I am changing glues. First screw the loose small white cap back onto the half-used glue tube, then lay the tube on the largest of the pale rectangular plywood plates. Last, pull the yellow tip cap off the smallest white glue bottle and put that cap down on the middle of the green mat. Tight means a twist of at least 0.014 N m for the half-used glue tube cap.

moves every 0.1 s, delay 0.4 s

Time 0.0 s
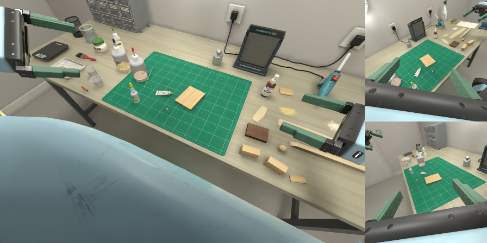C556 R563570301433527569571500570110e583608211 L438551328583541538524535409110e385588262

hold
R497502501 L501502502
R493505504499500499491 L504506504499501502500
R484510508498500498500 L508513510497502504500
R475516513497499496491 L512521516496503505500
R466522518495499495500 L516528521495503507500
R461526521494499495491e482504515 L520534525494504509500
R458528522494499494500e478504517 L521537528493504510500
R457528522494499494491e478503518 L521538529493505510500
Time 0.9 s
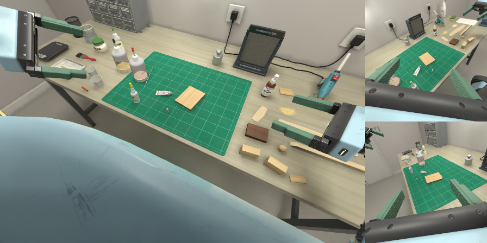C556 R558574304433530568571500570094e582608212 L441555332583545535521533408110e385587264

R457527522494499494500e479502518 L522537529493505510500
R457528522494499494491e478501519 L522537529493505510500
R459527521495499494500e478500518 L521535527494504509500
R461525520495500494500e478499518 L520534526494504509500
R462524519495500495491e478497518 L519533525494504509491
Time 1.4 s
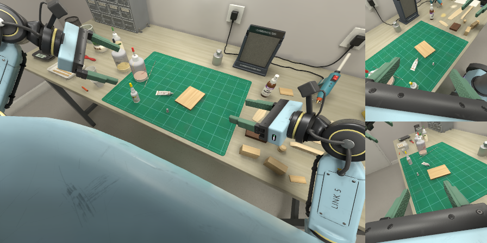C556 R536588315435543563570500572074e573610220 L451574346576561521508524403110e381580274

R462525519495499495500e478496519 L517534525495503508500
R462526520495499494491e477494520 L516535524495503508476
R460526521494499494500e479492523 L517539522495504508500
R459525521494499495493e490487527 L517541520495504507472
R463524519495499495500e500485529 L515539517495503506500
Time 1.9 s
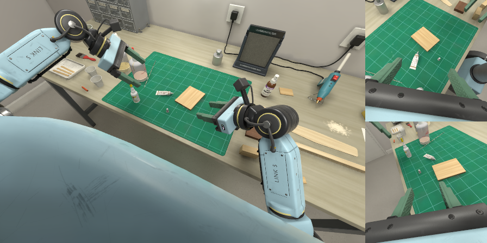C556 R515602326440556557569500573056e561610230 L462592360566575507497512401101e381565295

R469521516496500495500e502484527 L512532514497502505488
R479515511497500497500e501488520 L508522509498501504500
R488508507498500499500e500492512 L504513505499501502500
R495504503e500496505 L502506502
R499501501500500500497
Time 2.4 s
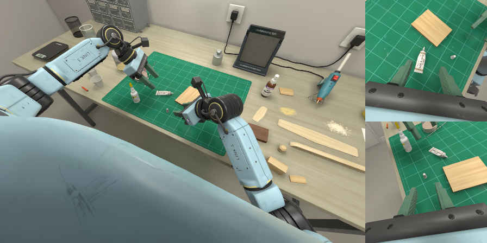C556 R494615337445567550567500574040e553604243 L470613371556583495489501401052e397573310

R500500500500500500497
hold
hold
hold
R499502501 L501501500
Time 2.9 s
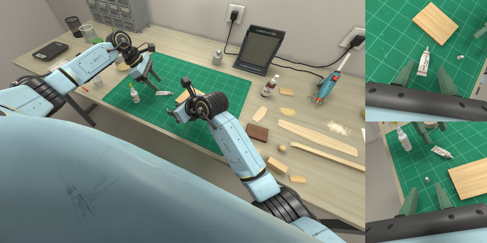C556 R489619339447569548567500574037e553601249 L472618373554584494488500401051e403576313

R498504503500500500497e504497505 L502504500500500500497
R495507505e507494509 L505509500
R493511508500500500497e506492511 L508513500500501500497
R490514510e502490513 L510516499
R488515511500500500497e499489514 L510518499500501501497
R489514511e499489513 L510517499500501500500
R491512509500500500497e499490512 L509514499500501500497
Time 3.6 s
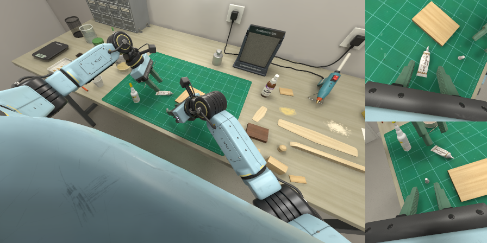C556 R488620341447570548567500574034e554599251 L473619373554584494488500401048e404577313

R494508506e498493508 L506510499
R496505504500500500497 L503505500500500500497
hold
R499500500501500500497 L501501500500500500497
R500500500
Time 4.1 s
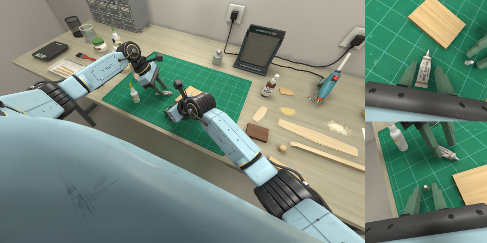C556 R482627346447570548567500574025e554593258 L478628372553584492486500401039e409581313

R500500500500500500497 L500500500500500500497
R500500500
R500500500500500500497 L500499500500500500497
hold
R500500500500500500497 L500500500500500500497
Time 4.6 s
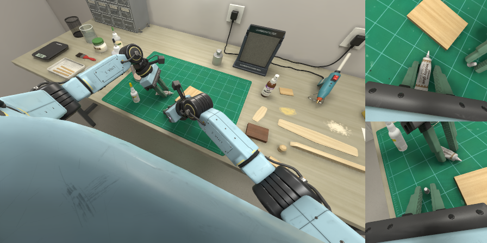C556 R481629347447569549567500574019e553593259 L479629372553584492486500401033e410581313

hold
R500500500500500500497 L500500500500500500497
L500500500
hold
hold
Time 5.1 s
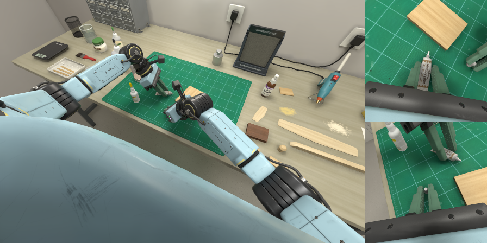C556 R481629347447569549567500574010e553593259 L479629372553584492486500401024e410581313

hold
hold
R500491500 L500492500
R501480500 L501482500
R505470501500499502500 L503471499500500498500
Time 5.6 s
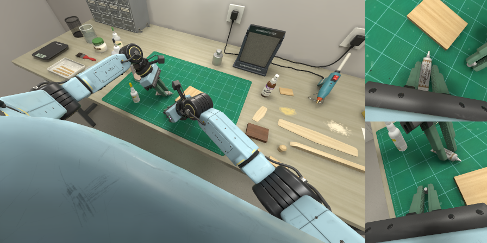C556 R481629347447569549567500574009e553593259 L479629372553584492486500401023e410581313

R510466502500498505500 L507468496500499495500
R518471503501497510500 L514474490499498491500
R525478504501496514500 L520484484498497487500
R530483505501495517500 L523488482498496484500
R531483505502494517500 L525490482499495483500e496517481
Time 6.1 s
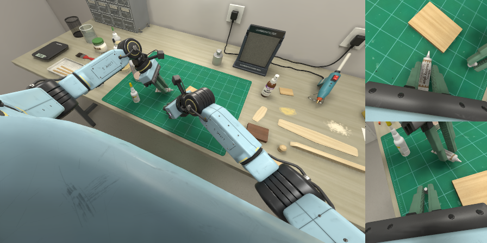C556 R482623347447569549567500574009e556591260 L479624372554584492486500401023e408579314

R531484504502494517500 L525490482498495483500e499518480
R531483504502495517500 L525490481498496484500e500518481
R532483504502495517500 L524490482498496484500
R532483504502495517500 L523491482498496484500
R532482504502495517500 L520491485499496486500
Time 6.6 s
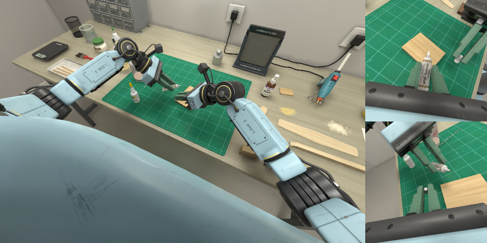C556 R495609349427552544559515580009e568592258 L490613364573568495492500400023e405583308

R531482504502494517500 L516493487499497488500
R530483504501494517500 L511494491499498491500
R526485504501495515500 L507497495500499495500
R514491503501496512500
R500498503501498508500 L501500499
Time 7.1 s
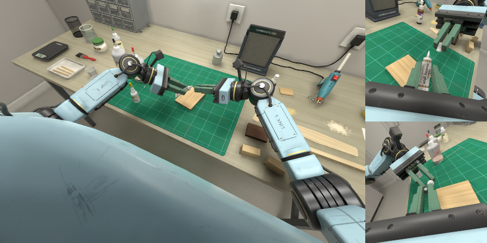C556 R513599351411525538544528585009e573591256 L502607355589545499500498400023e406592298

R486504502500499504500
R480507501
R482508501500500500500
R488505501
hold
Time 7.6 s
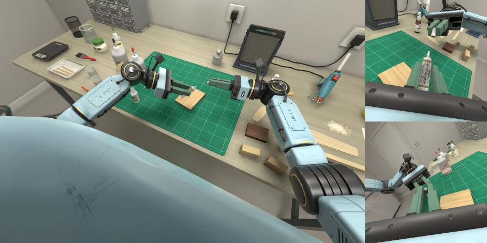C556 R522593353405501531529535589009e571587262 L505606352593537501502498400023e407595295

R499501500
hold
hold
R498502500500500501500
R496504500
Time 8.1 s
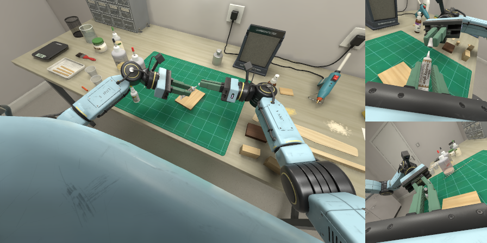C556 R515596354405500530528535589009e567587263 L506606352593537501502498400023e407595295

R494505500
R493505500
R493505499
R495505499
R497503500
R498502500500500500512
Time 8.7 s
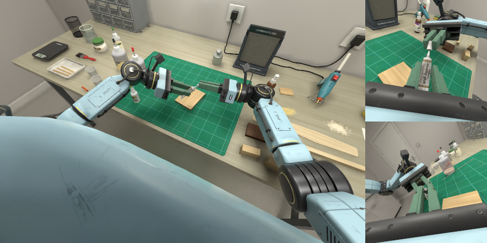C556 R514597354405499530528535589009e566587263 L506606352593537501502498400023e407595295

hold
hold
hold
hold
R500500500499499499500
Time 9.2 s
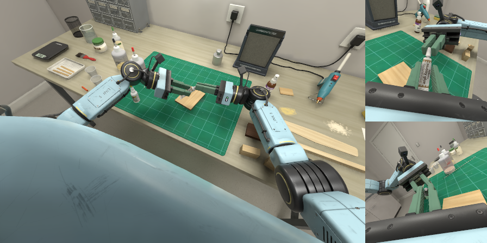C556 R511599354405499530528535589018e564587263 L506606352593537501502498400023e407595295

R500501500499498497500
R499501500498497493500
R499501500497496489500
R499500501496495487500
R499501500495494485500
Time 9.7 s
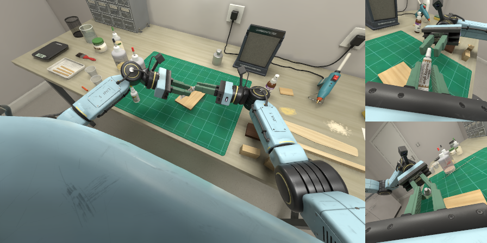C556 R511600354405500530528536589021e564587263 L505606352593537501502498400023e407595295

R499502500495493484500
R500502499495493483500
R500501500495493483500
R500501500495493484500
R500501500495493484500
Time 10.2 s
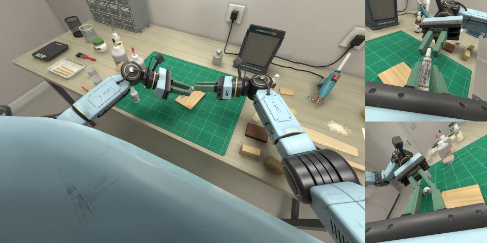C556 R510600354405521521528535589021e567581267 L505606352593537501502498400023e407595295

R500501499495494484500
R501500499495495485500
R501500500496495488500
R501500500497496491500
R500500500498498495500
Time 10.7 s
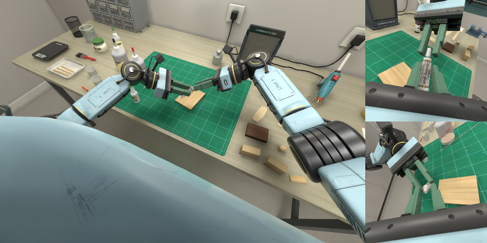C556 R510601353413550506527535590021e565568275 L506606352593537501502498400023e407595295

R501500500499499498500
hold
hold
hold
R499500500500500500497
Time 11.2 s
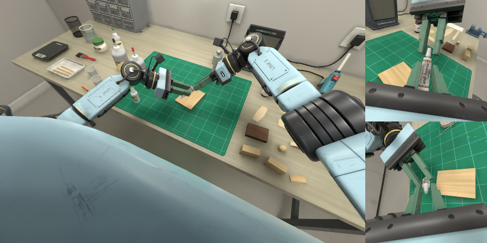C556 R511601353425566497527536589021e557556281 L506606352593537501502498400023e407595295

R498501500500500500487
hold
hold
hold
R500500500498503500500
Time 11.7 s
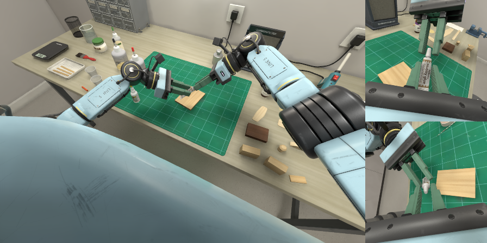C556 R511601353425566496527536589013e556555281 L505606352593537501502498400023e407595295

R500500500484515500500
R500501500469527499500
R499500500461534498500
R499500500460535498500
R500501500460535498500
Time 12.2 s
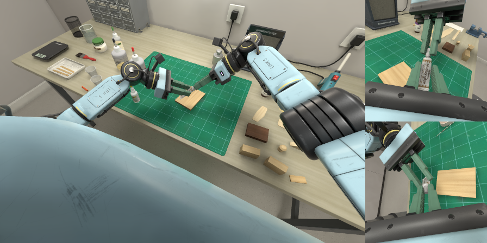C556 R510601353425566497531539587010e557556281 L505606352593537501502498400023e407595295

R499500500460535498500
R499500500460535498500
R500501500460535498500
R500500500460535498500
R499500500460535498500
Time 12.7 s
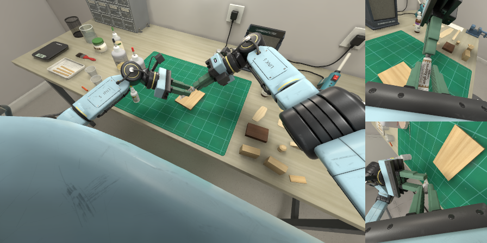C556 R510601353425566496565575510010e556555281 L505606352593537501502498400023e407595295

R499500500460535498500
R499500500460535498500
R499500500460535498500
R500501500460535498500
R500501500460535498500
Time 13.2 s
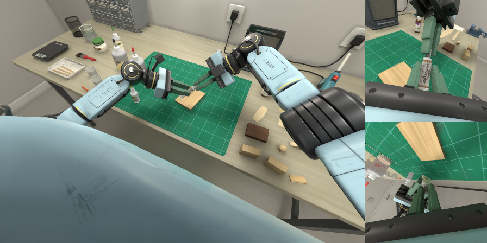C556 R510601353425566497544546423010e557556281 L505606352593537501502498400023e407595295

R500500500462533498500
R500500500476521499500
hold
R500500500499501500500
hold
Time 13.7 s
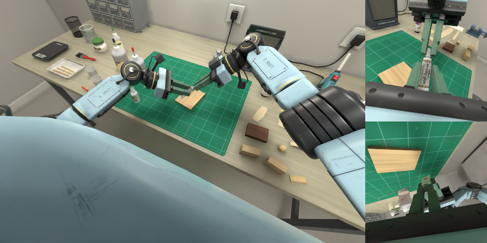C556 R510601353425566496484476404010e556555281 L505606352593537501502498400023e407595295

R499500500500500500508
hold
hold
hold
R500500500503498500500
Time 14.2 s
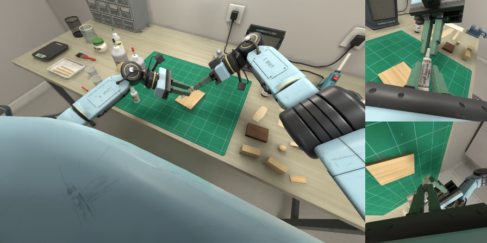C556 R510601353425566496472463411010e556555281 L505606352593537501502498400023e407595295

R500500500517486501500
R501501500531473502500
R500500500538466502500
R500500500540465502500
R500500500540465502500
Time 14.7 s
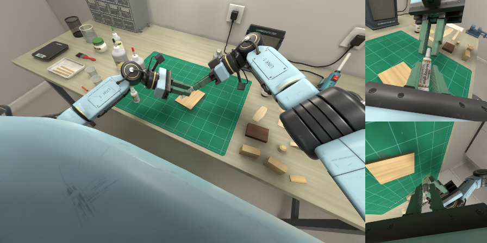C556 R510601353425566497475467409018e557555281 L506606352593537501501498400023e407595295

R501500500540465502500
R499499500540465502500
R500500500540465502500
R500501500540465502500
R500500500540465502500
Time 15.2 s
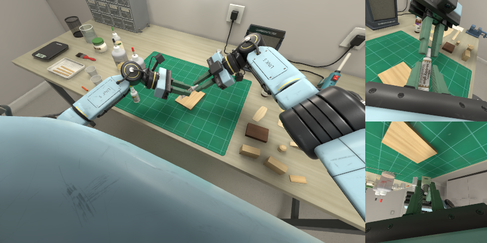C556 R510601353425566496535535413018e556555281 L505606352593537501502498400023e407595295

R500500500540466502500
R501500501540466502500
R500500500540465502500
R499500500540465502500
R500501500540465502500
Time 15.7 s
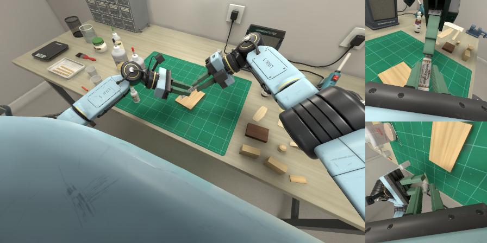C556 R510601353425566496565574483018e556555281 L506606352593537501502498400023e407595295

R501500500537467502500
R500499500523479501500
hold
R500500500501499500500
R500500500500500500491
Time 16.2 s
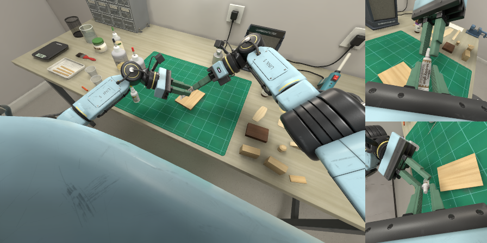C556 R510602353425566497539548578018e557556281 L505606352593537501502498400023e407595295

hold
hold
hold
R500501500497503500500
R500501500483516499500
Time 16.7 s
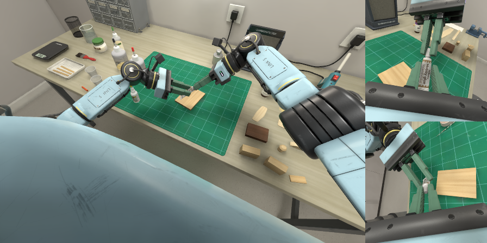C556 R510601353425566496528537589010e556555281 L505606352593537501502498400023e407595295

R500500500467529498500
R500500500459535498500
R500500500458537498500
R500500500458537498500
R500501500458537498500
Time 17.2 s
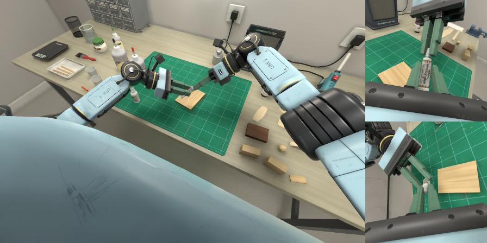C556 R510601353425566497541551576010e557556281 L505606352593537501502498400023e407595295

R499500500457537498500
R499500500457538498500
R500500500457537497500
R500500500458537498500
R499500500458537498500
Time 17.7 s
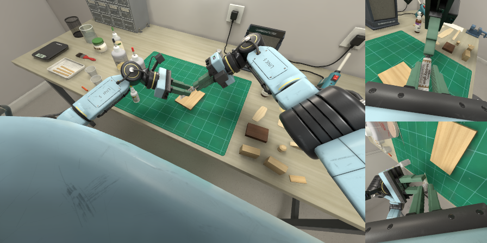C556 R510601353425566496565574483010e556555281 L505606352593537501502498400023e407595295

R500501500458537498500
R500500500457537498500e495500500
R499500500459536498500
R500500500466530498500
R500500500475522498500
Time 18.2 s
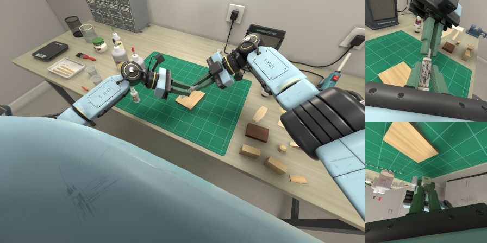C556 R510601353424565497525524406010e557555281 L505606352593537501502498400023e407595295

R500500500486512499500
R500500500495504500500
R500500500
hold
R500500500500500500512
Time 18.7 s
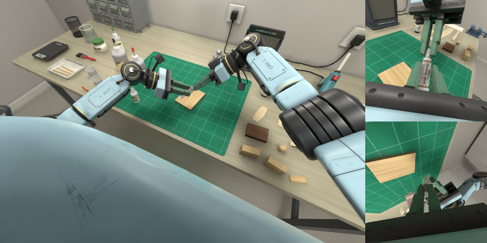C556 R510602353425566497473465410010e556556281 L505606352593537501502498400023e407595295

hold
hold
hold
hold
R501499500
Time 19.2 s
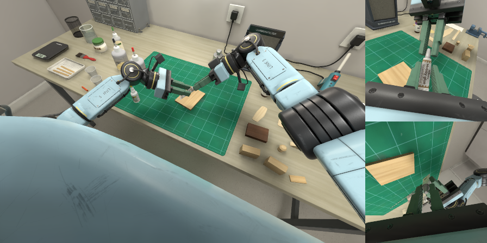C556 R510602353425566496472463411022e556556281 L505606352593537501501498400023e407595295

R503497500
R507495500
R510492500501499500500
R512489501508494501500 L500501501500500501500
R513488501516488501503 L501503503500500503500
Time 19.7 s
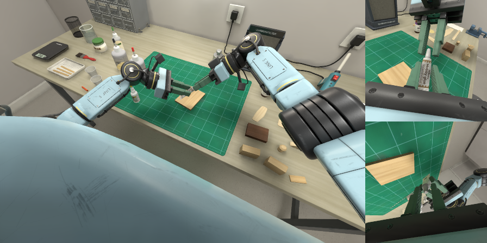C556 R510601353425566496472463411022e556556281 L506606352593537501502498400023e407595295

R512491500525480501500 L502505506500500507500
R509494499533474501503 L502508508500500511500
R505497498537471502500 L503510511500499514500
R503499496537471501505 L504511512500499515500
R501501495537471501500 L503512513500500517500
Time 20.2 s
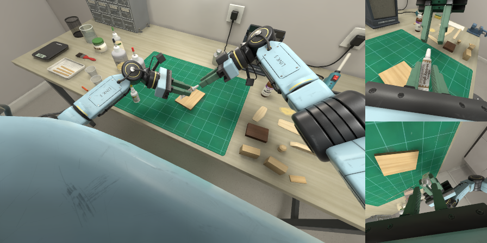C556 R516596354425566498484478404025e562556280 L506607353592540501502498400023e407594296

R500503495537471500504 L503512514501500517500
R500503496538471500500e507514492 L503512514501500517500
R500503495538471499504e506515492 L503511513500500517500
R500503495537472499500 L502509511500500515500
R499503495537472499505 L501507509500499512500
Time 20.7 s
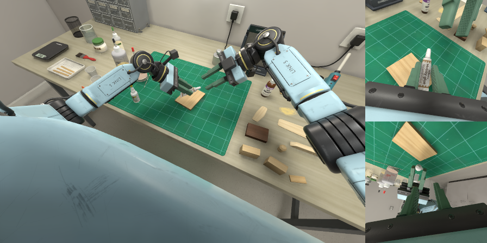C556 R518595352424565502535543417037e570562277 L507613359577563501503498400023e411589306

R499503495538471498500 L501505506501499508500
R499504495538472497504 L501503504500500505500
R499503495538472497500
R500503495538472497505 L500501500500500501500
R500503495538472497500
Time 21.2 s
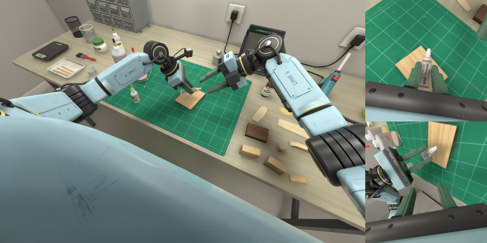C556 R518597349423564506563577489046e574569273 L508618365558581502504500400023e420585315

R499503495538472496500 L500500500
R499503496538472495500
R500502497537473495503
R500502498530478496500
R500500499522484497500
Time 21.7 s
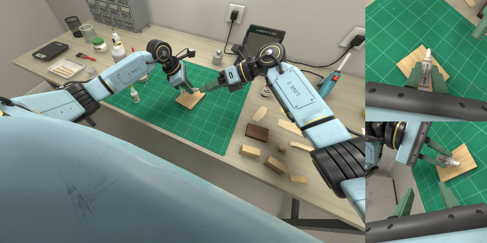C556 R518599346422562511551551569055e578574269 L509618366556583502504500400023e422584317

R499500500512491498500
R500500500
hold
hold
L500502500
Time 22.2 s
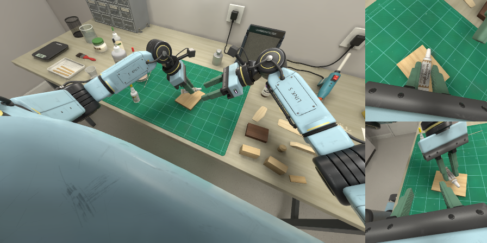C556 R518600345422561514518501598058e580576266 L509618366556583502504500400023e422584317

L499505500
L499510499
L500514499
L500515499
L500515499
L499512500
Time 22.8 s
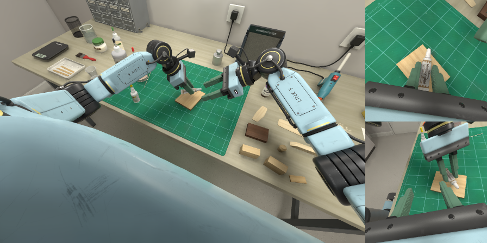C556 R518600345422562514518500598058e580576266 L509619366556583502504500400023e422585316

L500507500500500500522
hold
hold
hold
hold
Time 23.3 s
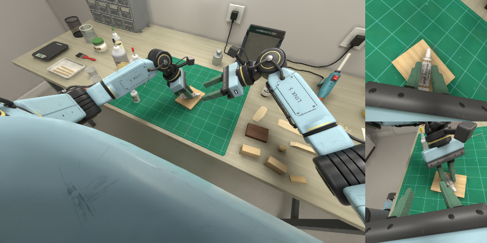C556 R518600345422562514518500598058e580576266 L508627366556583502504500400023e422587315

L500500500
hold
hold
L498491500
L495481500
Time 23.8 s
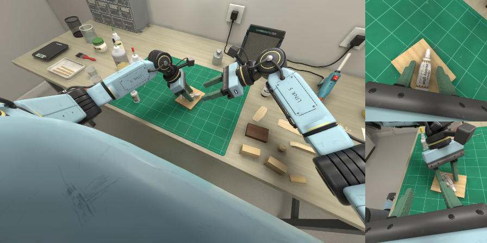C556 R518600345422562514518500598058e580576266 L509627366556583502504500400045e422587315

L489470500500499500500
L481466499500497500500e482490500
R499501500 L469469498500494500500
R497502501 L460476496500491501500
R494504503 L455480496499489501500
R492505504 L454480496499489501500
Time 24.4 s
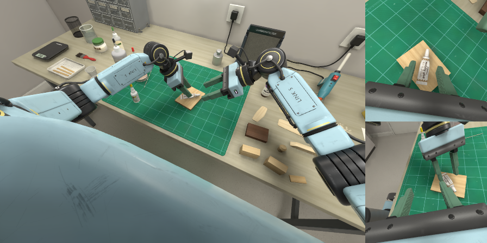C556 R518600345422562514518500598058e580576266 L505618366556583503505500400045e419584316

R489508505 L454480496500490501500
R487510506 L454480495500490501500
R484511508 L453481496499489501500e460467479
R483512509 L453481496499489501500e462463477
R485511508 L457484496499491501500e469468477
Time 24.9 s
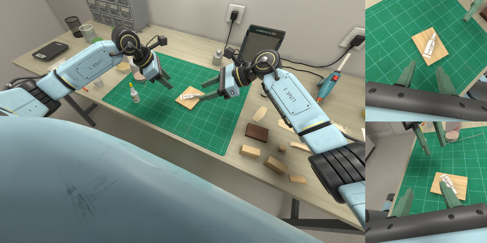C556 R515602347422561514518500598058e578576267 L483605363553584513523500403045e400576310

R488509506 L462486496499492501500e480491475
R490508505 L462492496499491501497e488512471
R490507504 L456501495499490501500e493524466
R492505503 L458506495500490501500
R495504503 L468507496500493501497
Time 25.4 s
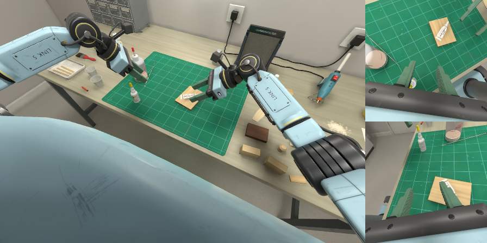C556 R507607351422561514517500598058e570575270 L459595361548585521540500409045e380558299

L482506498499496501500
L492504500499498501500
hold
R500500500
hold
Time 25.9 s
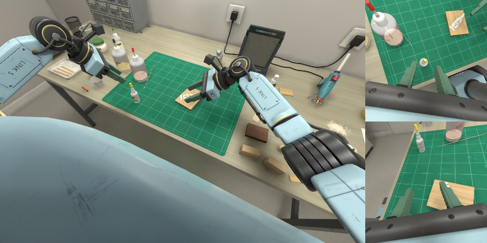C556 R503611353422561514518500598058e564574272 L441596359544585528553500415039e376568283

hold
L501502500500500500497
L502504501500500500495
L504508502500500500496
L506511504500500500495
L509515504
L510517504500500500495
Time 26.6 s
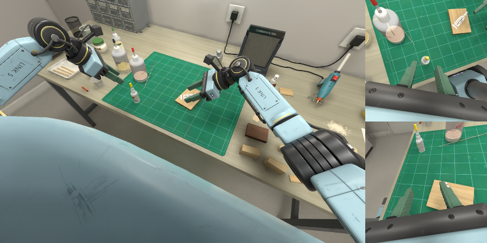C556 R503611353422562514518500598058e564574272 L440597359543586528554500416036e376568282

L509516504
L507513504500500500496
L505508503
L503505501
hold
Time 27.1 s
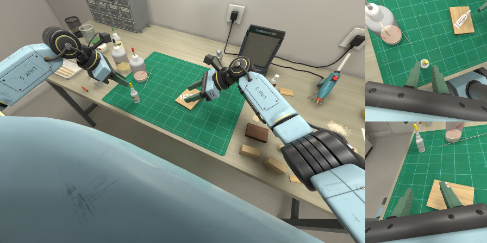C556 R503611353422562514518500598058e564574272 L443603360543586528554500416024e377569285

hold
L500500500500500500495
hold
L500500500500500500495
hold
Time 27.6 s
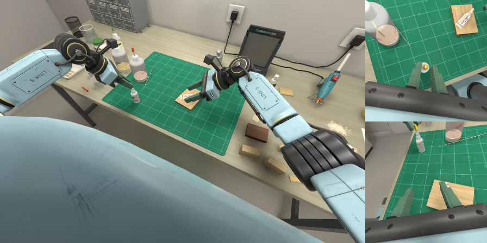C556 R503611353422562514518500598058e564574272 L446607362543586528554500416020e378569286

L500500500500500500497
hold
hold
hold
L501488500500500500497
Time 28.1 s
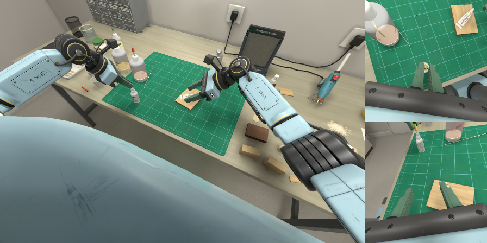C556 R503611353422562514518500598058e564574272 L446607362543586528554500416010e378569286

L505477500500502500500
L519478498501507500500
L534488495500512499500
L544495494500516499500
L547499492500517500500
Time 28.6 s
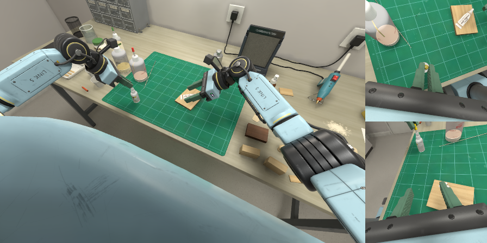C556 R503611353422562514518500598058e564574272 L446607362543586528554500416008e378569287

L548501492500518500500
L549501492500518499500
L549500492500518499500
L548500491500517500500
L542500492500515500500
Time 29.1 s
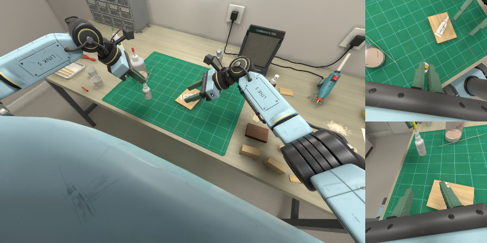C556 R503611353422562514518500598058e564574272 L463600359548586518535500406008e382563299

L534500494500513500500
L523500496500509500500
L514500497500505499500
L507500498
hold
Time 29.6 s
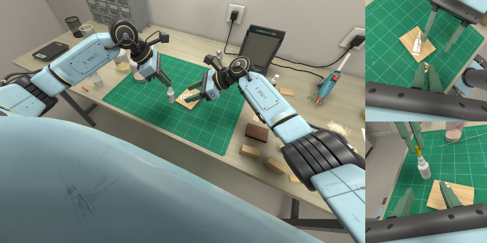C556 R503611353422562514518500598058e564574272 L488600355551586502504500400008e401574312

L500499501500500500500
hold
L500500500
hold
R498501500
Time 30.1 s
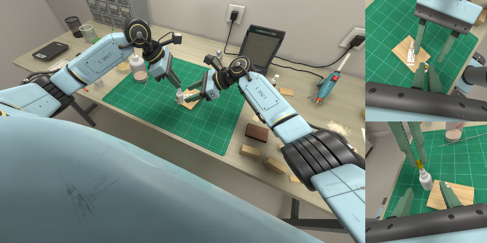C556 R503611353422562514518500598058e564574272 L495600353552586497495500400008e407577315

R496503501500500500495
R493506502
R490508502500500500495
R486511502
R484513503500500500495
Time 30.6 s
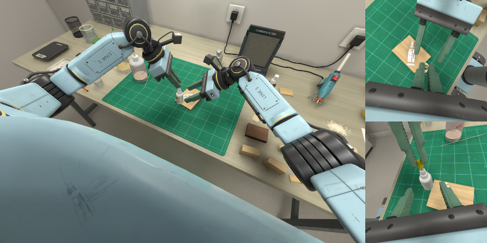C556 R503611353422561514518500598058e564574272 L495600353552586497495500400008e407577315

R485512503
R488509503
R492506502
R495504501
R498502501
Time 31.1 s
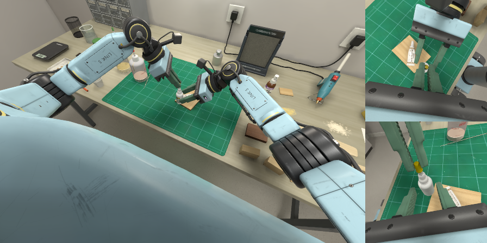C556 R497616354422561514518500598044e557573274 L495600353552586497495500400008e407577315

R499500500500500500497
R500499500500500500497
R500501500500500500495
hold
R500500500500500500495
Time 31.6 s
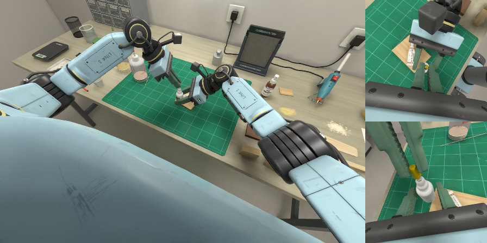C556 R492619355422561514518500598044e551571275 L495600353552586497495500400008e407577315

hold
R500500500500500500495
R500500500
hold
hold
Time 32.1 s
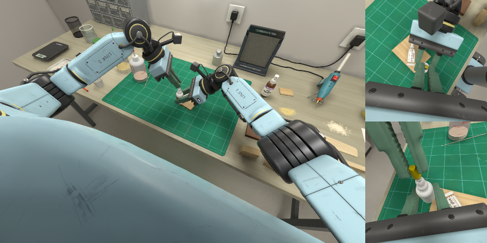C556 R492619355422561514518500598031e551571275 L495600353552586497495500400008e408577315

R500500500500500500495 L499498500
L498496500
L498490500
L498483501e502497504
L499479504500502500500
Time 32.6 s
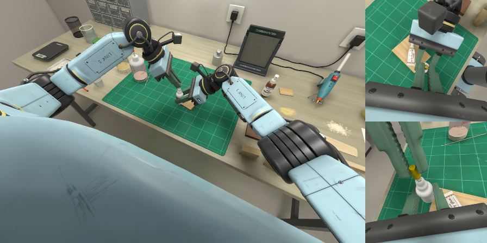C556 R492619355422561514518500598029e551571275 L495600353552586497495500400008e407577315

L500480508500505500500
L501490518500510500500
L502505527500515500500
L502523529500516500500
L501536527500515500500
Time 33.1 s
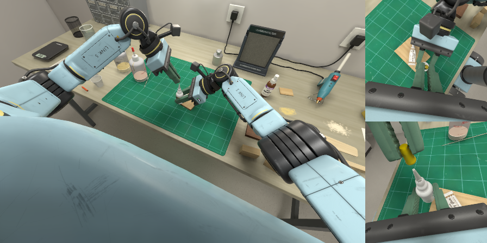C556 R492619355422561514518500598029e551571275 L494593354552586497494500400008e408575317

L501545524500514501500
L501548523500513501500
L501546521501511500500
L500539518501510500500
L500528513501507501500
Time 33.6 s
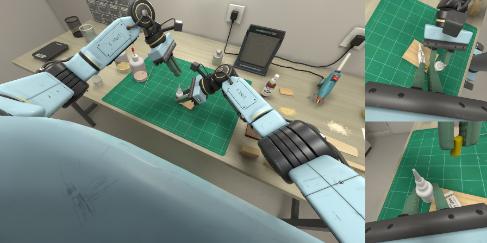C556 R492619355422561514518500598029e552571275 L495599367550585484470500405008e418573323

L500517508501504501500
L499508504
hold
hold
hold
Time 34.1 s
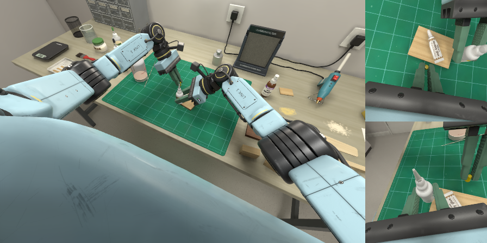C556 R492619355422561514518500598029e551571275 L495620377545585474451499413008e432574327

L500502500
L500504500
L501508500
L501511500
L500513500
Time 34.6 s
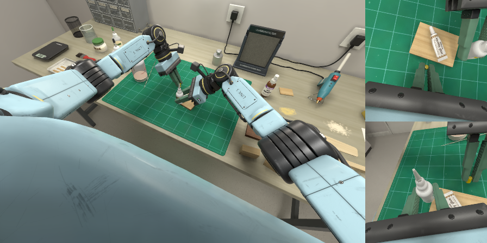C556 R492619355422561514518500598029e551571275 L495622378545586474450500413008e434574327

L500512501
L500509501
L500506501500500500522
hold
hold
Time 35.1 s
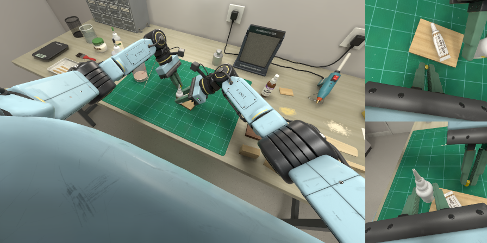C556 R492619355422561514518500598029e551571275 L495626378545586474450500413008e435575327

hold
hold
hold
L498490501
L496479502
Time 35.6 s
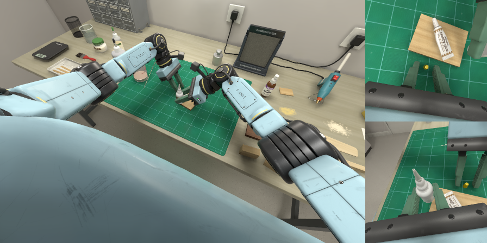C556 R492619355422561514518500598029e551571275 L495629379545586474450500413030e436575327

L494466498500498499500e485497500
L493459492499495499500
L494457484499492499500
L495458478499490498500
L495459474499490497500
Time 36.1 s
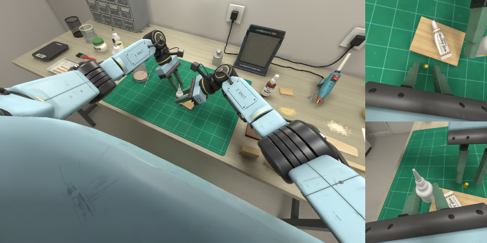C556 R492619355422561514518500598029e551571275 L495625379545586474450500413030e435574327

L495459474499489497500
L495461474499489498500
L495466474498490498503
L496487478498491498500
L496509482499492498503
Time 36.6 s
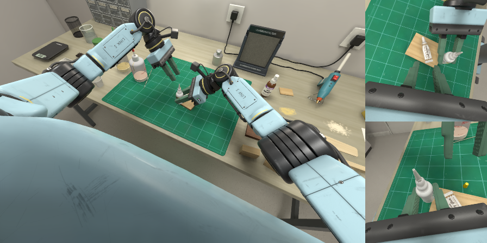C556 R492619355422561514518500598029e551571275 L491603370550584481463501407030e419574323

L497520487499495499500
L498519491499497499500
L500512496
hold
hold
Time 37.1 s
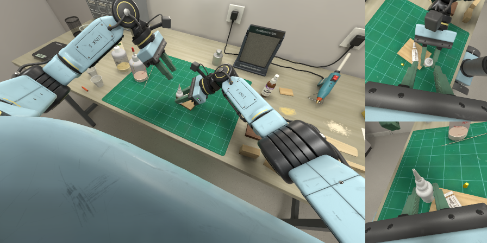C556 R492619355422561514518500598029e551571275 L489592357555583490481500402035e405572317

hold
L501502500
L502504500500500500497
L504508499
L507511498
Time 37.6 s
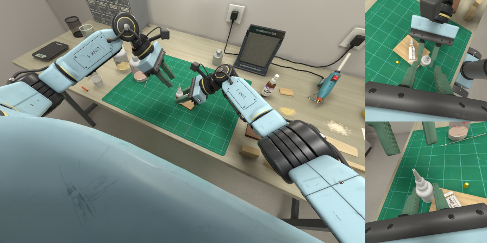C556 R492619355422561514518500598029e551571275 L488598355556582490484500401035e403574314

L509514497e507511497
L511516497500500500496
L510515497
L508512497
L505509498
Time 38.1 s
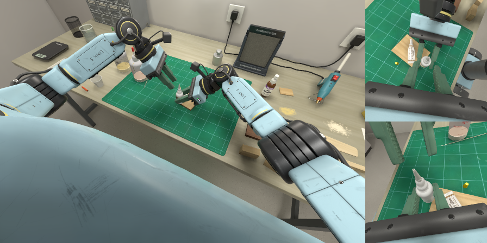C556 R492619355422561514518500598029e551571275 L490601355556582490484500401032e404576314

L503506499
L502502500
hold
hold
L500500500500500500495
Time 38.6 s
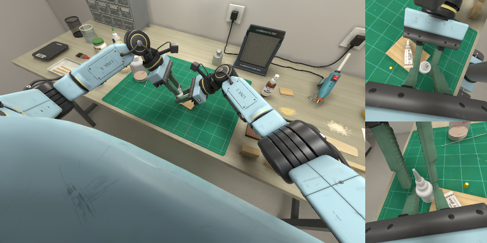C556 R492619355422561514518500598029e551571275 L495608353556582490484500401028e407580313

hold
L500500500500500500495
L500500500500500500495
L500500500500500500495
L500500499500500500495
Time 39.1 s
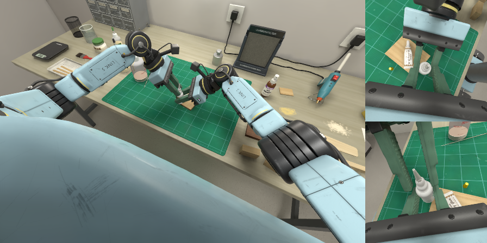C556 R492619355422561514518500598029e552571275 L495608353556582490484500401026e408580313

hold
L500500499500500500495
hold
hold
R500500500500500500526
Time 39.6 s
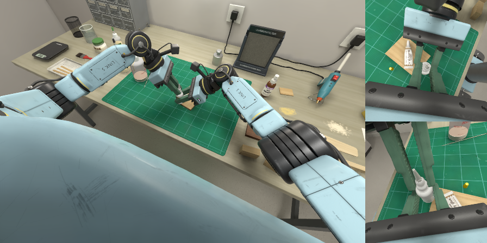C556 R492619355422561514518500598029e552571275 L495608353556582491484500401017e408580313

hold
hold
hold
hold
hold
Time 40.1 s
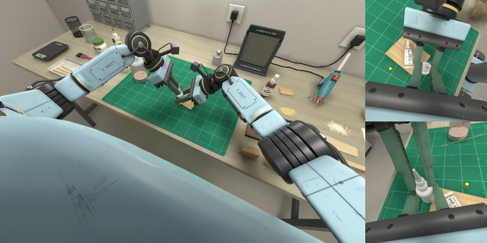C556 R492619355422561514518499598033e552571275 L495608353556582491484500401017e408580312

R502498500
R506495499
R514490498 L498500501500499500500
R522485496 L494500501500498500500
R528481490499500500503 L485500503500495500500
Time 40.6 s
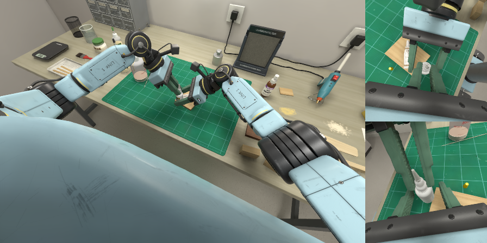C556 R492619355422561514518500598055e552571275 L495608353556582491484500401017e408580312

R532480480 L475500505500491500500
R534480471500500500504 L465500506500487500500
R536480466 L457500507500485500500
R536480464500500501504 L453500508500483500500
R536479464 L451500508500482500500e463475475
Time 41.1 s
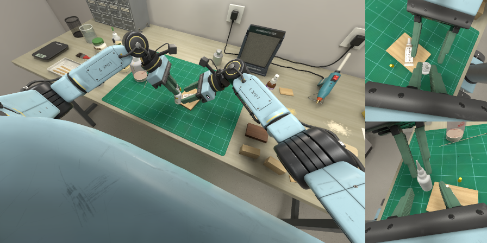C556 R501612353422561514518500598058e563574272 L492608354557582493488500401017e405579311

R534481466499499501503 L450500508500482500500e466473474
R531483470 L450501508500483501500e471474474
R524487477 L453501508500484501500e479484474
R516491485 L456503507500484501500
R508495492500500500500 L465507505500488500500
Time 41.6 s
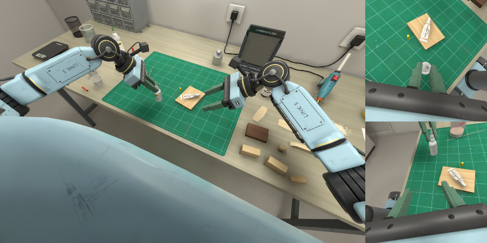C556 R520601335423562515518499598066e588581258 L470608358557582509516500401017e386569300

L480513502500493500500
L493515501
L499514500
R500500500 L500511500
L500508499
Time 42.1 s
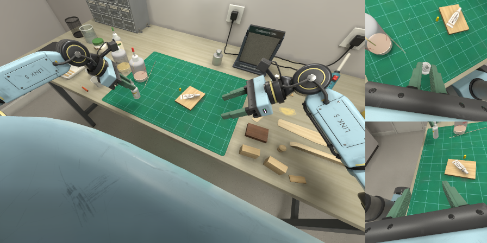C556 R531596324422562514518500598069e599582248 L447609361552582525543500410017e375564286

L500504500500500500528
L500502500
hold
hold
hold
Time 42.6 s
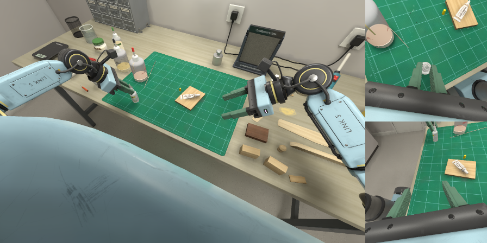C556 R531596324422561514518500598069e599582248 L445616362551582526545500411017e376566285

hold
L498496499
L495491498
L491484495
L488477493500500500508
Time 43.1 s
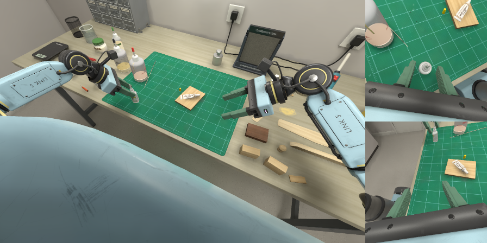C556 R531596324422561514518500598069e599582248 L445616362551582526545500411045e376566285

L485470491
L482465491500500500517
L482463491
L483464492499500500504
L487473494
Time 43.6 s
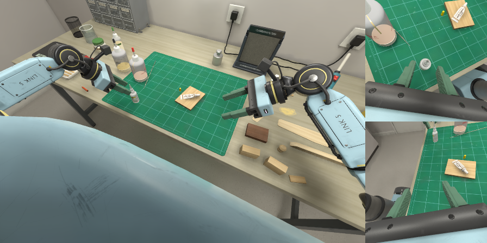C556 R531596324422561514518500598069e599582248 L442610360551582526545500411049e374565281

L492483496
L497493498
L499498499
hold
hold
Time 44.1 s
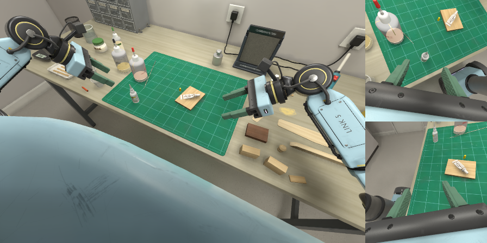C556 R531596324422561514518500598069e599582248 L433592355551582526545500411070e373565275

hold
hold
hold
hold
hold
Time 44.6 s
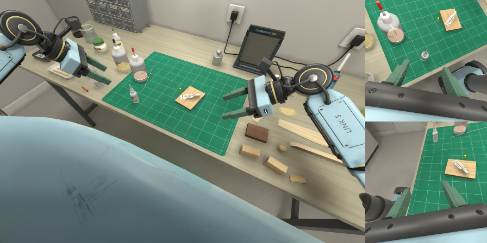C556 R531596324422561514518500598069e599582248 L432590355551582526545500411070e373565275

hold
hold
hold
hold
hold
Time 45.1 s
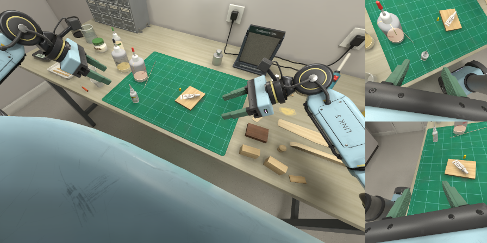C556 R531596324422561514518500598069e599582248 L432590355551582526545500411070e373565275

done
